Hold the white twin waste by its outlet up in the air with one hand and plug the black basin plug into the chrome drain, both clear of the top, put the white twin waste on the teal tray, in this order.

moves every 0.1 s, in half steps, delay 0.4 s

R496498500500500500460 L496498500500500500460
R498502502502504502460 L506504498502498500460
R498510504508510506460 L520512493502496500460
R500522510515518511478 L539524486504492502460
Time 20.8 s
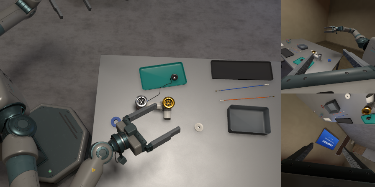C570 R525740319585518550447540575128e422732213 L430758444549515414418473449128e343813494

R505532514521526517500 L557534479506488502466
R505538516525532521500 L569542475508484504500
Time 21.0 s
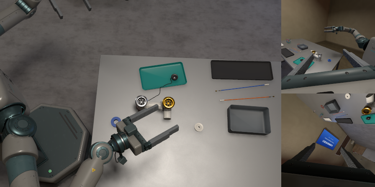C570 R525740318585518550447540575095e422732213 L430758444549515414418473449114e343813494

R505540516527534521500 L573544474508484504500
R503540514527534521500 L573544474508482504500
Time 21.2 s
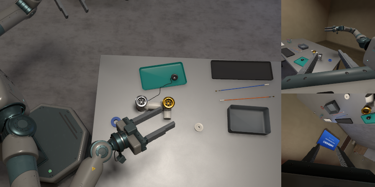C570 R525741319586518548449537578065e423733213 L431759443550516415419474448088e344813494

R503540514525534521500 L571544475508484502500
R501542514525534521500 L571544475510482502500
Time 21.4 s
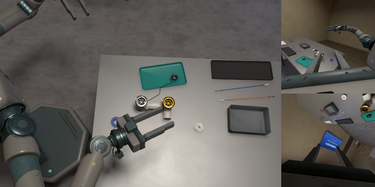C570 R525744320588520543453530583066e428737214 L437762441552518417421474445054e345814493

R501544516525534521500 L571542475510484502500
R501544516527536521500 L571544477508484504500
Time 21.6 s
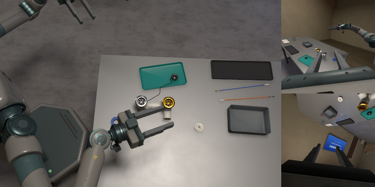C570 R526747321591522536460520590066e435742217 L443766439556521420424474440054e348814492

R501544516527536521500 L571544477508484504500
R501544516527536523500 L571544477508482504500e539512470
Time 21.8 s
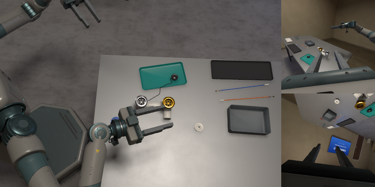C570 R527751323592525528468511594066e443748221 L449770437559523423427475436054e350815491

R501542516525534521500 L571542477510482502500
R499544518525534521500 L571542475510482502500
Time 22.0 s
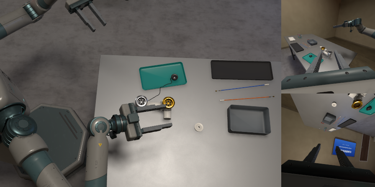C570 R527755324593529522477502597066e452756227 L456774434563526426430477432054e352816489

R499544518525534521500e556542589 L571542475508484502500
R499544518525534521500e548532582 L571542475508484504500
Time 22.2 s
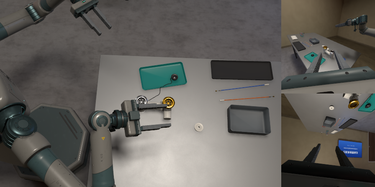C570 R527759325593534515487493599066e461765234 L462778432565528430433477429054e355816487

R499542518525534523500e539498562 L571542477508484504500
R497542520527534521500e530468543 L571544477510482504500
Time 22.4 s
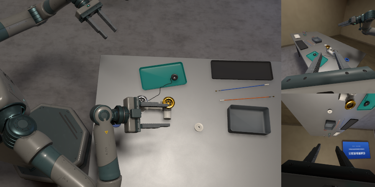C570 R528763326592539508497485599066e467772242 L468781430569530434437479425054e359817485

R497542518527534521500e524442531 L571542477508482502500
R495542518527534521500e519438523 L571542477508482502500
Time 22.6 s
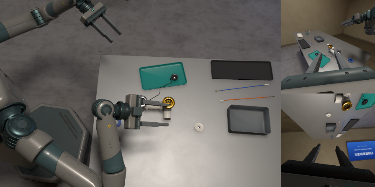C570 R528767328590544503508477597066e472776250 L475785428571532438441480422054e362818482

R495544516525534523500e517442521 L569544477508484502500
R497542518527534523500e517456529 L571542475510484504500
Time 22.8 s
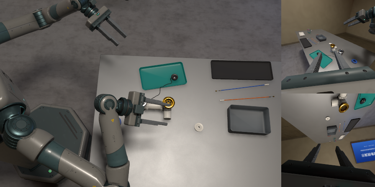C570 R528771329587550498519471594066e475777256 L481789426574535442445481419054e365818479

R495544518527534523500e515468527 L569544475510484504500
R495544520527534521500e515484529 L569542477510482504500
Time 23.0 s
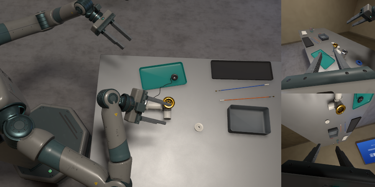C570 R528774331583555493530465589066e478773258 L487793424576537447449483416054e369819476

R495542522527532523500e513488527 L571542477508482502500
R493544522527532523500e513492527 L569542477508484502500e526502463
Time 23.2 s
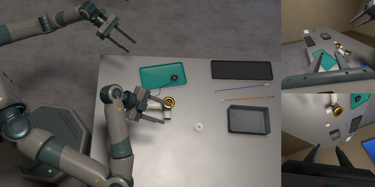C570 R528778333579561489541461583066e479768260 L493796422578538451453485413054e373819473

R493544522527532523500e511492523 L569544477508484502500e545498446
R495544524525534521500e511490521 L569542479510484504500
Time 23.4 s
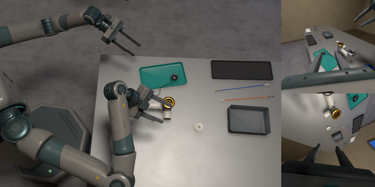C570 R528782334573567487552458575066e480765262 L500801420580541455457487411054e377820469

R495542524525534521500e509488518 L571540477508482504500
R495542524527534521500e507486516 L569542475508482504500e532494454
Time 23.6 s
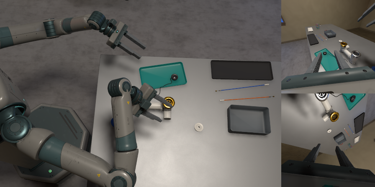C570 R528786336567572485561456566066e482763265 L506804418582542461462489408054e380820465

R493540524527532521500e505488512 L569542475508482504500e547490434
R493540524527532521500e505496512 L569542477510484504500
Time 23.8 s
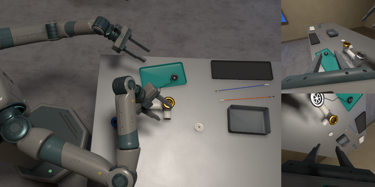C570 R528790338561578485570456556066e482762267 L512808416583544465465491407054e383819462

R493540526527532521500e505504512 L569542477510484504500
R495542524527534521500 L567546479508486502500
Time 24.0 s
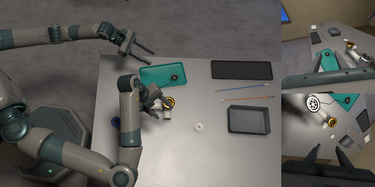C570 R528794340555582485578457545066e483761268 L518812414584546470470493405054e387819456

R495542526527534521500 L563550481506488502500e542472448
R499552526527532521500 L559554483504490500500e538460468
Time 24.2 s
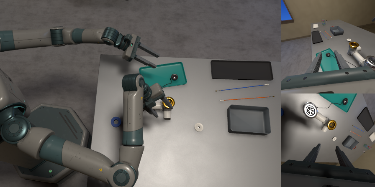C570 R527797342548587486584458534066e484760269 L524815412585547475475495403054e391818452

R503568526525530521500 L555560487504492500500e541448480
R509582520519524515500 L548558492e535450484
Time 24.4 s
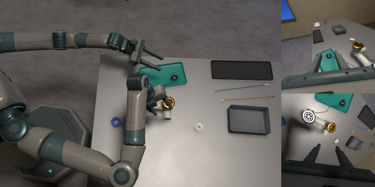C570 R527801344542590489590462523066e484760270 L530819410585549480479497402054e395817446

R513582511512514509500 L538550496e529460481
R512564505 L526536499500498500500
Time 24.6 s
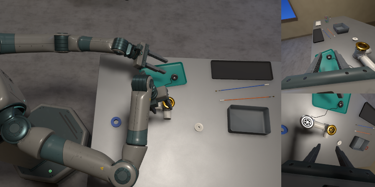C570 R527805346535593492593466511066e484761271 L536824408585550484482499402054e398815441

R508542502 L514522501
R502522500 L506510500
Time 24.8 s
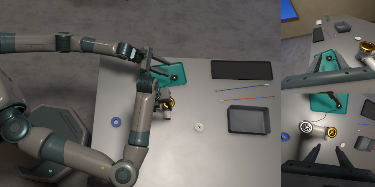C570 R528811348528596496596471500066e484764271 L541829407586550486484500401054e401811439

R500510500 L500504500
hold
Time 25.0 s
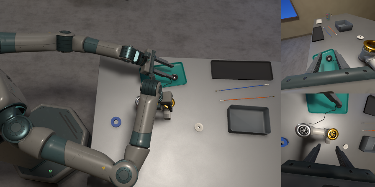C570 R529818349526597498597474495066e484767271 L545833406586550487485500401054e404808438

hold
hold
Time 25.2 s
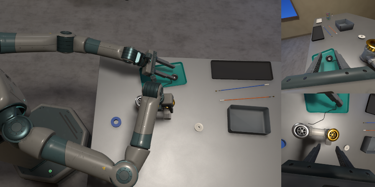C570 R530822349526597499597474495066e484768271 L546835406586550487485500401054e405807436

hold
hold
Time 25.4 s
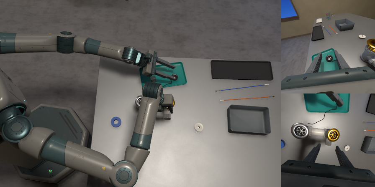C570 R530823349526597499596474495066e484769271 L546836406586550487485500401054e405806436

hold
R496496500 L494496500
R494494500 L494494500
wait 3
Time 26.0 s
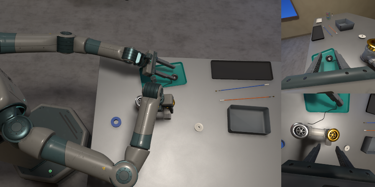C570 R530823349526597499596474495066e484769271 L546836406586550487485500401054e405807436

L496496500
hold
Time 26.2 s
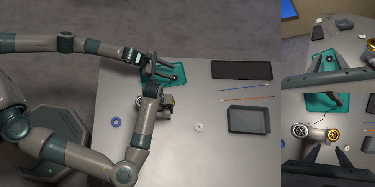C570 R530823349526597499596474495066e484769271 L546836406586550487485500401054e405807436

R498500500 L496498500
R502518500 L500504500
R510540500 L506512498
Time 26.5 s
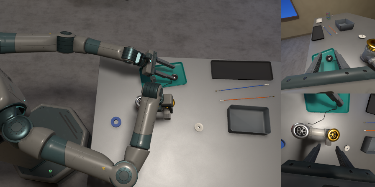C570 R530823349526597499596474495066e484769270 L546836406586550487485500401054e405807436

R516560499 L514522495
R522572499 L516528497
R522578499 L516532497
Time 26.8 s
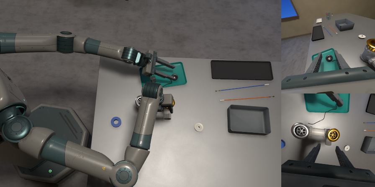C570 R530823349526597499596474495066e484769270 L546836406586550487485500401054e405807436

R520578499 L510532498
R516568499 L506528500
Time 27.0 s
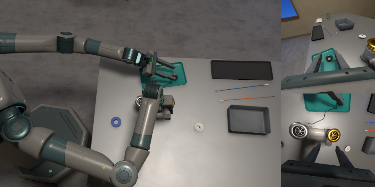C570 R531827349526597499597474495066e484770271 L547837406586550487485500401054e405807435

R512554499 L502522498
R508534500500502498500 L500514498500502500500
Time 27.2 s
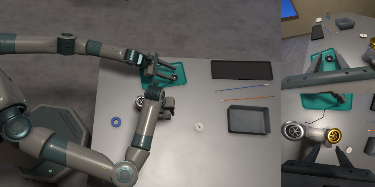C570 R533833349525597499597475495066e484772271 L549840406586550487485500401054e407806433

R504520500
L496500500
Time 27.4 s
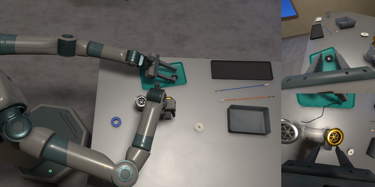C570 R535840349525597499597475495066e483775271 L550843406586550487485500401054e408805430

hold
R498498500
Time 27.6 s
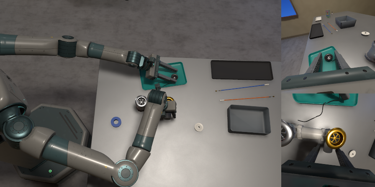C570 R536845349526597499597474495066e483777272 L551845406586550487485500401054e408805429

R498498500500500500460 L494496500500500500460
R498498500500500500460 L494496500500500500460
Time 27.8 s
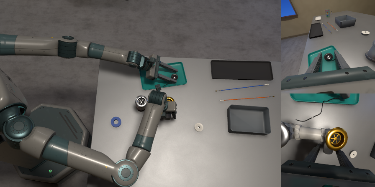C570 R537846348526597498596474494066e483778272 L551846406586550486484500401054e409804428

R498498500500500500460 L494498500500500500460
R496498500500500500490 L494498500500500500490
R496498500500500500490 L496498500500500500490
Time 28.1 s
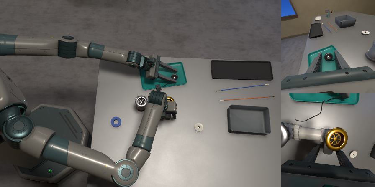C570 R537847349526597498596474494066e483779272 L551846406586550486484500401054e409804428

R496498500500500500490 L496498500500500500490
hold
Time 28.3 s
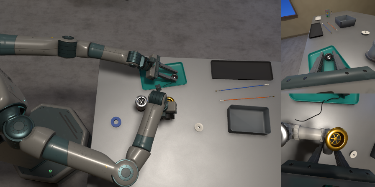C570 R537847348526597498596474494039e483779273 L551846406585550486484500401037e409804428

hold
hold
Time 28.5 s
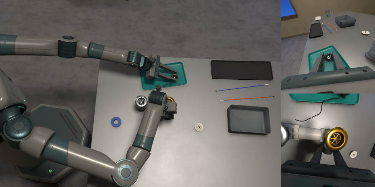C570 R537847348526597498596474494040e483779273 L551846406585550486484500401037e409804428

hold
R498486500 L494478500
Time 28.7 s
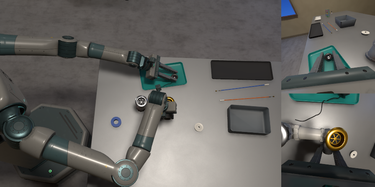C570 R537847348526597498596474494040e483779272 L551846406585550486484500401037e409804428

R498474502e504488506 L494456498
R502452508e506476508 L488418499500504500500
R507434516e511474519 L480392497500508500500
R515426527 L468374498500516500500
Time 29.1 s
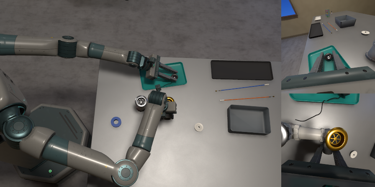C570 R537847348526597498596474494040e483779272 L551846406585550486484500401037e409804428

R524428537502500502500 L460372496500522500500
R530434543 L456372496500526500500
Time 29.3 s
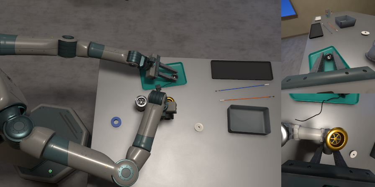C570 R537846348526597498596474495040e483778273 L551844406585550486484500401037e409804429

R532436544 L452374494500528500500
R532436546 L450372492500530500500
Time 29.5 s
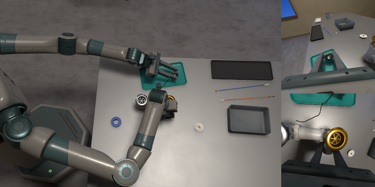C570 R538841349526596498596474495040e484776273 L550836406585550485483500401037e408802433

R534436548 L446372493500530500500
R534436548 L446374493498532500500
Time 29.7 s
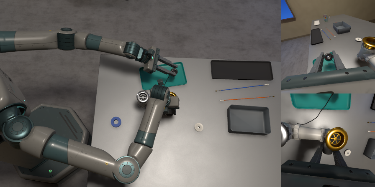C570 R540836352526597498596474495040e485774276 L547825405584550481478500402037e407800439

R534436548 L444374493498532500500
R535436550 L435378489498532500500
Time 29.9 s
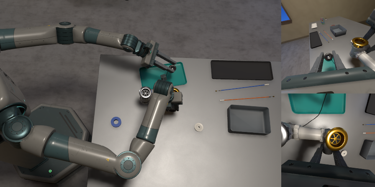C570 R543830356525597498597475495040e488771283 L543813405582550473469500405037e406794447

R535434550 L427388476500532500500
R532438546 L426414452500530500500
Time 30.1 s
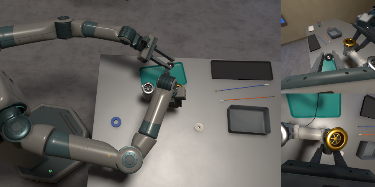C570 R546826359525597498597475494040e488770286 L540805405580551468463501407037e406792450

R528444541 L432440427500526500500
R517462525 L458472420500518500500
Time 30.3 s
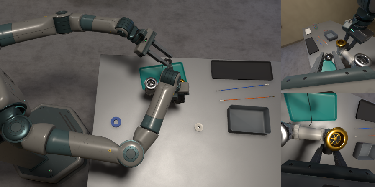C570 R549821363525597498597475495040e490768291 L535795404577550461455500411037e405787454

L484492427
L499504446
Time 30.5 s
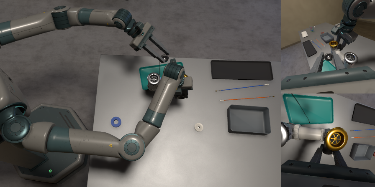C570 R552816368525597498597475495040e491766297 L530785403573551455447500415037e404782458

L504504466
R496494502 L501502484
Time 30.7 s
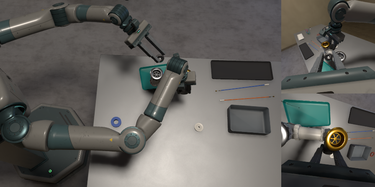C570 R555811371525597498597475494040e491763303 L524780398570551449441500419037e404780459

L498500494
L496498496
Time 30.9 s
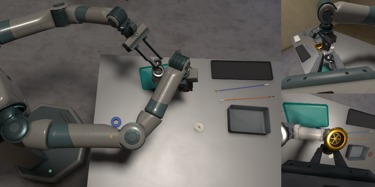C570 R556809373526597498596474494040e491762305 L522779391568551446438500422037e405780457

hold
hold
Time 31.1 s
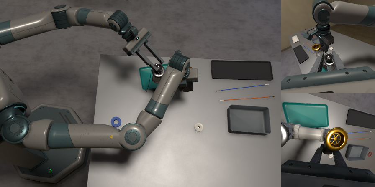C570 R557809373526597498596474494040e491762305 L523779387567551446437500422037e406780455

hold
hold
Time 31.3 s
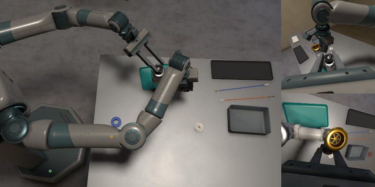C570 R557809373526597498596474495040e491762306 L523780387567551446437500422037e406780455

hold
hold
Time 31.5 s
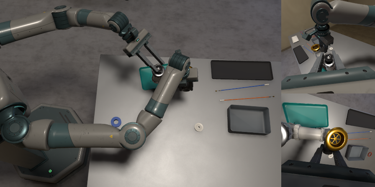C570 R557809373526597498596474495040e491762306 L523780387567551446437500422037e406780455

hold
hold
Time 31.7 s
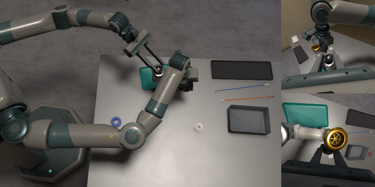C570 R557809373526597498596474494040e491762306 L523780386567551446437500422037e407780455

hold
hold
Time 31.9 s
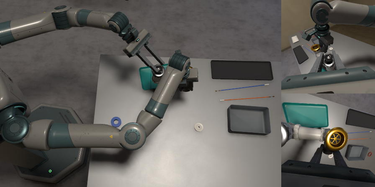C570 R557809373526597498596474494040e491762306 L523780386567551446437500422037e407780455

hold
hold
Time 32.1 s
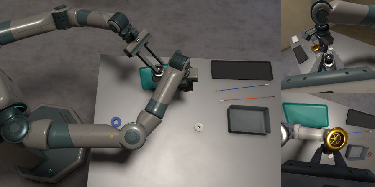C570 R557809373526597498596474494040e491762306 L523780386567551446437500422037e407780455

hold
hold
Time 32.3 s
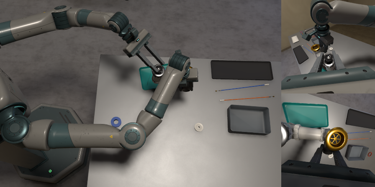C570 R557809373526597498596474494040e491762306 L523780386567551446437500422037e407780455

hold
hold
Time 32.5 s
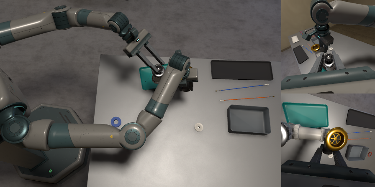C570 R557809373526597498596474494040e491762306 L523780386567551446437500422037e407780455

hold
hold
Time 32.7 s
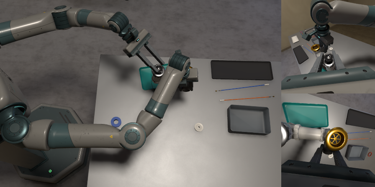C570 R557809373526597498596474494040e491762306 L523780386567551446437500422037e407780455

hold
hold
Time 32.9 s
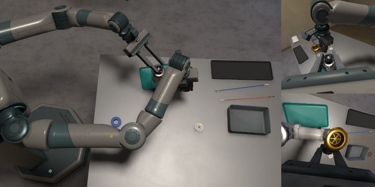C570 R557809373526597498596474494040e491762306 L523780386567551446437500422037e407780455

hold
hold
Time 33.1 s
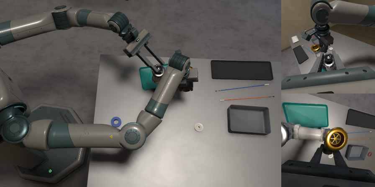C570 R557809373526597498596474494040e491762306 L523780386567551446437500422037e407780455

hold
hold
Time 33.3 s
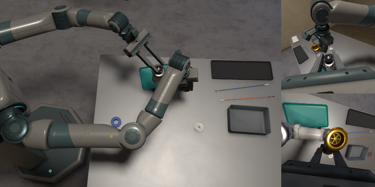C570 R557809373526597498596474494040e491762306 L523780386567551446437500422037e407780455

hold
hold
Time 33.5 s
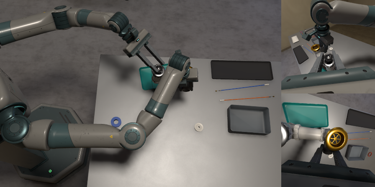C570 R557809373526597498596474494040e491762306 L523780386567551446437500422037e407780455

hold
hold
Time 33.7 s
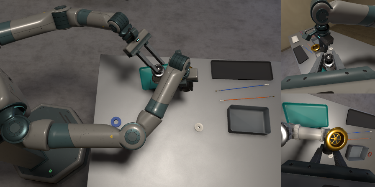C570 R557809373526597498596474494040e491762306 L523780386567551446437500422037e407780455

hold
hold
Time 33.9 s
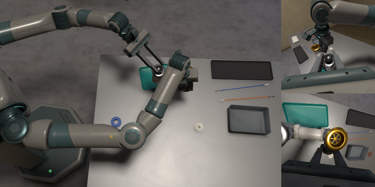C570 R557809373526597498596474494040e491762306 L523780386567551446437500422037e407780455

hold
hold
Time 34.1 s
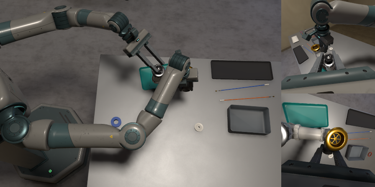C570 R557809373526597498596474494040e491762306 L523780386567551446437500422037e407780455

L496506502498500498500
L498516504
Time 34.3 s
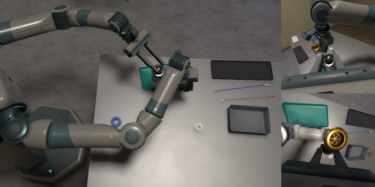C570 R557809373526597498596474494040e491762306 L523780386567551446437500422037e407780455

L498522506496500498500
L498520504
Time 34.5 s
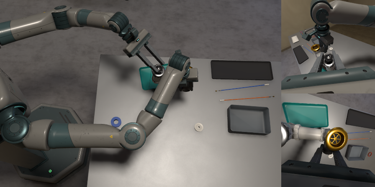C570 R557809373526597498596474494040e491762306 L523780386567551446437500422037e407780455

L496518502
L496516500
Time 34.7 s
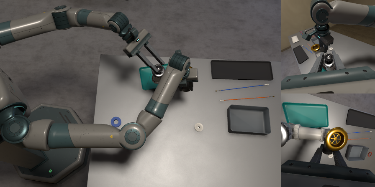C570 R557809373526597498596474494040e491762306 L523780386567550446437500422037e406780455

L496518500
L496518500500500498500
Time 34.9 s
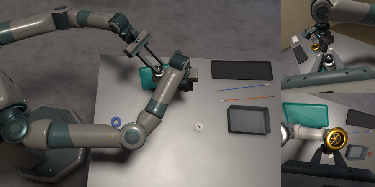C570 R557809373526597498596474494040e491762306 L523782387568550446437500422037e406782455

L496516500500500496500
L496514500498500496500
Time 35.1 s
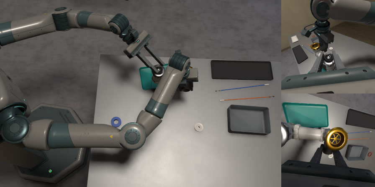C570 R557809373526597498596474494040e491762306 L523784387568549445437499422037e406784455

hold
L496506500500500498500
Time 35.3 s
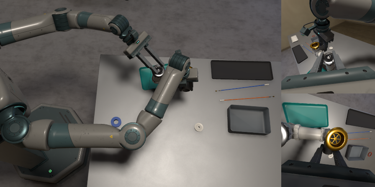C570 R557809373526597498596474494040e491762306 L523785387568549445437499422037e405785455

hold
hold
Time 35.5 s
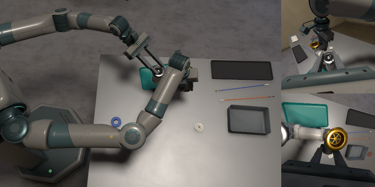C570 R557809373527596498596473495040e491762305 L523787387568548445437500422037e405786455

hold
hold
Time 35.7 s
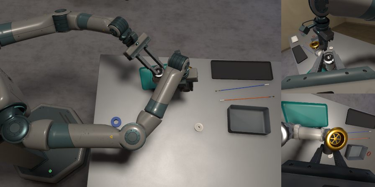C570 R557810373527596497596473495040e491762305 L523788387569547445437500422037e404788455

hold
hold
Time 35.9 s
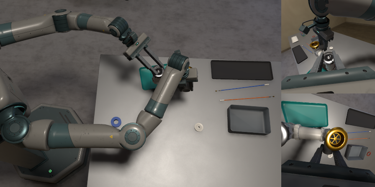C570 R557810373528596497596472495040e491762305 L523788387569547445437500422037e404788455

hold
hold
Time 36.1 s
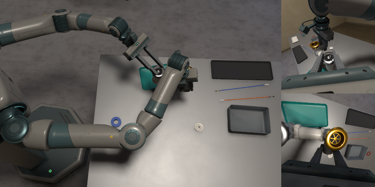C570 R557810373528596498596472495040e491762305 L523788387569547445437500422037e404788456

hold
hold
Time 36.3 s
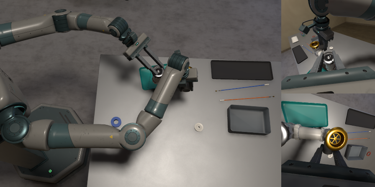C570 R557810373528596498596472495040e491762305 L523788387569547445437500422037e404788456

hold
hold
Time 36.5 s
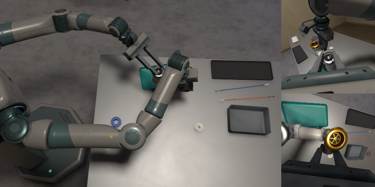C570 R557810373528596498596472495040e491762305 L523788387569547445437500422037e404788456

hold
hold
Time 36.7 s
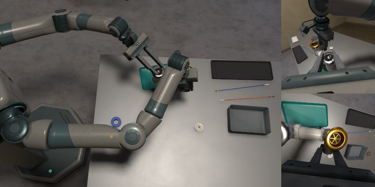C570 R557810373528596498596472495040e491762305 L523788387569547445437500422037e404788456

hold
hold
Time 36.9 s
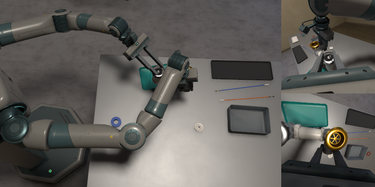C570 R557810373528596498596472495040e491762305 L523788387569547445437500422037e404788456

hold
L498498500
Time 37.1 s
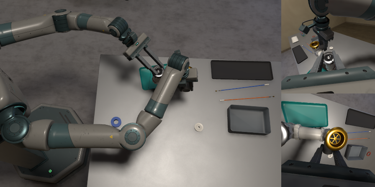C570 R557810373528596498596472495040e491762305 L523788387569547445437500422037e404788456

L498494500500500502519
hold
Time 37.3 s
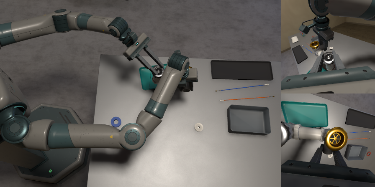C570 R557810373528596498596472495040e491762305 L523788387569547445437500422037e404788456

hold
R496496500 L496496500
L494494500
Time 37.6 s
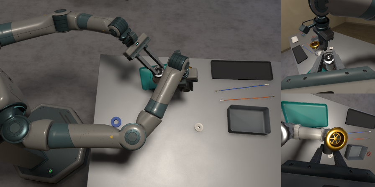C570 R557809373527596498596473495040e491762305 L523788387569547445437500422042e404788456

L490476504
R496496502 L483458511
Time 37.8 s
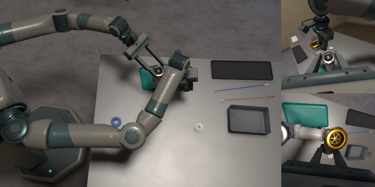C570 R557809373526596498596474495040e491762306 L523788387568548445437500422056e404788455

R492508510502496502500 L458450532
R489524523502494502500 L429456554e465502558
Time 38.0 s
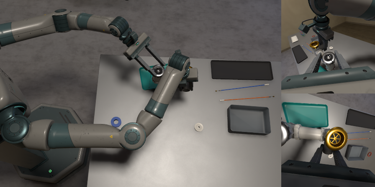C570 R557809373526596498596474495040e491762306 L523788387568548445437500422056e404787455

R484548539502490502500 L407470573e446518577
R483564553502486502500e500530534 L398480579e434526581
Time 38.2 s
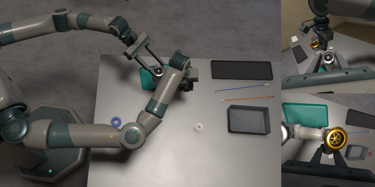C570 R557809373526597498596474494040e491762306 L523786387568548445437500422056e404787455

R481576561502484502500e498534538 L396488581
R481578563502482502500 L394492581
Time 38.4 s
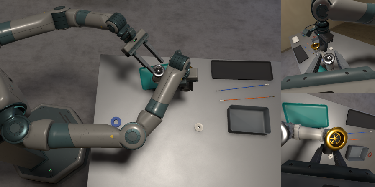C570 R557810374526597499596474495040e491762306 L520782390569548445437500422056e404785458

R479582561502484502500 L394494581
R479580563502484502500 L396494579
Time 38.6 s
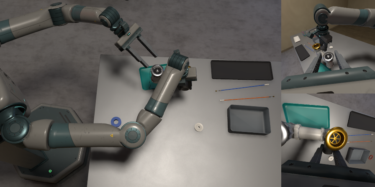C570 R556815377526597500597474498040e491764307 L512779396569548445438500422056e399786464

R483580565502486502500 L409494569
R487576565502486502500 L429494554
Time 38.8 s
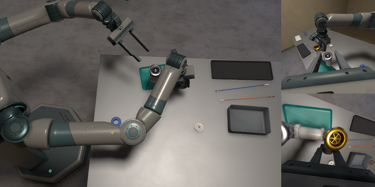C570 R554821382525597501597475503040e491766310 L504779403569547445438500422056e393788471

R493566554 L456496532
R496550544
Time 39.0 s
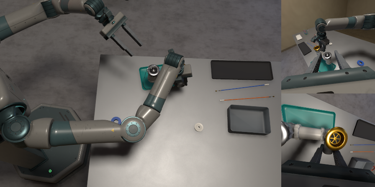C570 R553829388525597502597475507040e491770313 L495778410569547445438500422056e386790478

R497532530502498500500
R497518520
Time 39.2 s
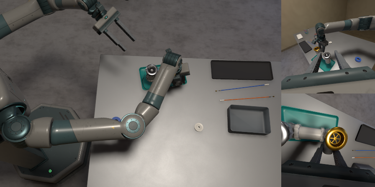C570 R552836393524597503596475511040e490773317 L488778416569547445438500422056e379792484

R496506510 L496498500
hold
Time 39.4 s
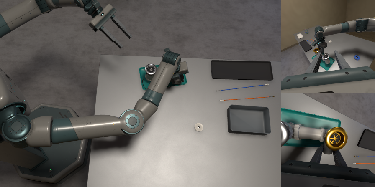C570 R552842398524597504596476514040e489777322 L485778418569547445438500422056e375792487

R498500502
hold
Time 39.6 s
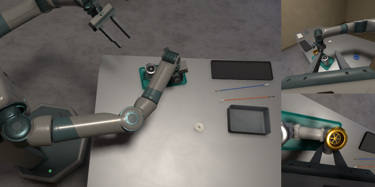C570 R552845400524597504596476514040e489778325 L484778418569548445437500422056e375792488

hold
hold
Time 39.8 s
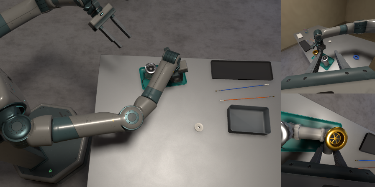C570 R552846401523597504596476514040e488779327 L484778418568548445437500422056e375792488

hold
hold
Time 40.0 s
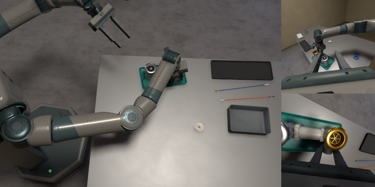C570 R552846401523597505596477515040e488779327 L484778418568548445437500422056e375792488

L498500500
hold
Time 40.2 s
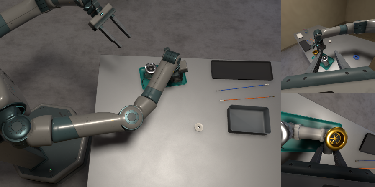C570 R552846401523597505596477515040e488779327 L484778418568548445437500422056e375792488

hold
hold
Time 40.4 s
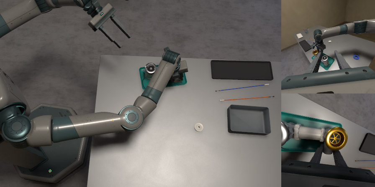C570 R552846401523597505596477515040e488779327 L484778418568548445437500422056e375792488

hold
R496496500502500502500
hold
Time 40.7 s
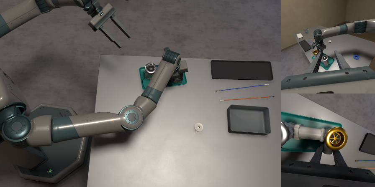C570 R552846401523597505596477515040e488779327 L484778419568548445437500422056e375792488

hold
R496494500500500500500
R496494500502500500500
hold
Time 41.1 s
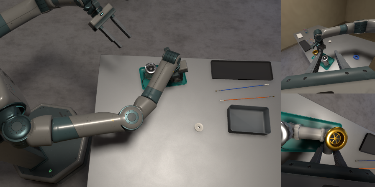C570 R552846401523597505596477515040e488779327 L484778419568548445437500422056e375792488

hold
hold
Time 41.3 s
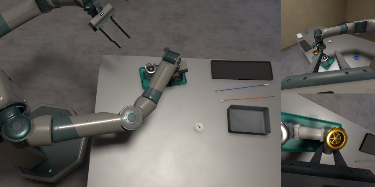C570 R552846401523597505596477514040e488779327 L484778419568548445437500422056e375792488

R498498498500500500526
hold
hold
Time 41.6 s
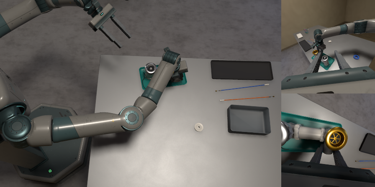C570 R552846401523597506596476515040e488779326 L484778419568548445437500422056e375792488

hold
R496496500 L498498500
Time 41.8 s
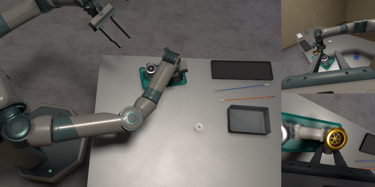C570 R552846401523597506596476515040e488779326 L484778418568548445437500422056e375792488

R492480498498502498500
R488460499496502496500
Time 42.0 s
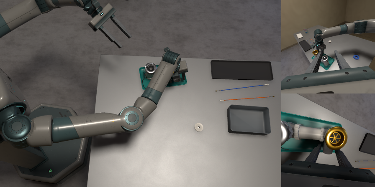C570 R552846401523597506596476515066e488779326 L484778418568548445437500422056e375792488

R480428497
R474400497
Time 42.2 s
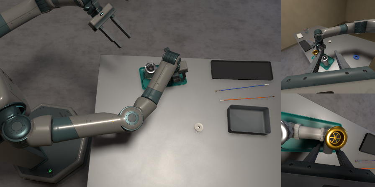C570 R552846401523597506596476515066e488779326 L484778419568548445437500422056e375792488

R470382495
R466376496
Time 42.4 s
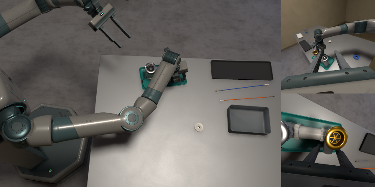C570 R552845401523597506596476514066e488779326 L484778419568548445437500422056e375792488

R466376496e506438498
R466376496
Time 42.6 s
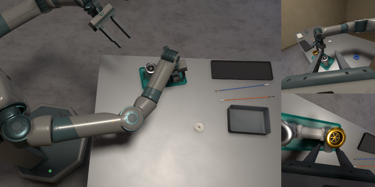C570 R550841401524597504596475514066e489777325 L484778419568548445437500422056e375792488

R472392495
R476414495
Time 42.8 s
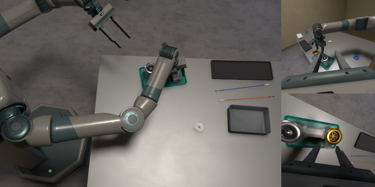C570 R548831401525597504596475514066e490773324 L484778419568548445437500422056e375792488

R484446497
hold
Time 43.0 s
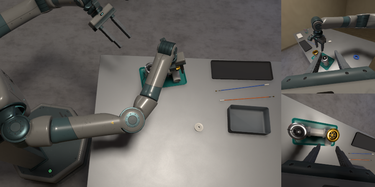C570 R546821400525597504596475514066e490768322 L484778418568548445437500422056e375792488

hold
hold
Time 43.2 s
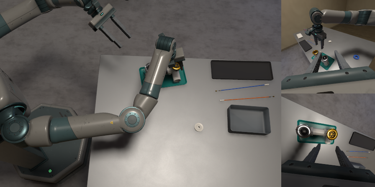C570 R543811400525597504596475514066e491763321 L484778419568548445437500422056e375793488

hold
hold
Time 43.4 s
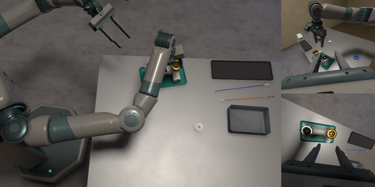C570 R542806400525597504596475514066e491760321 L484778419568548445437500422056e375792488

hold
hold
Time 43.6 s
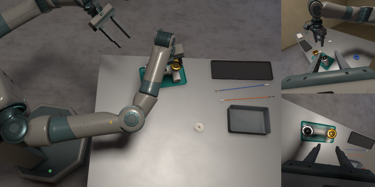C570 R541805400525597504596475514066e491760322 L484778419568548445437500422056e375792488

hold
hold
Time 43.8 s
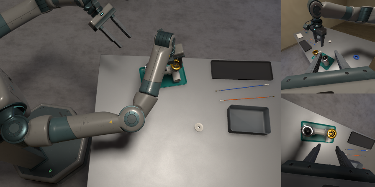C570 R542805400524597504596475514066e491760322 L484778419568548445437500422056e375792488

hold
hold
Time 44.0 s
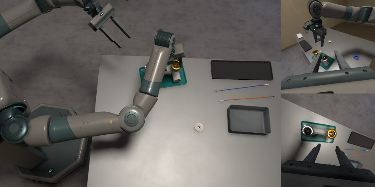C570 R541805400524597504596475514066e491760322 L484778418568548445437500422056e375792488

hold
hold
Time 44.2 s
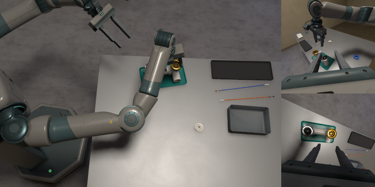C570 R541805400524597504596475514066e491760322 L484778419568548445437500422056e375792488

hold
hold
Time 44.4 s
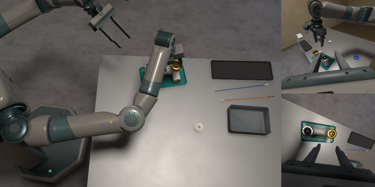C570 R541805400524597504596475514066e491760322 L484778419568548445437500422056e375792488

done
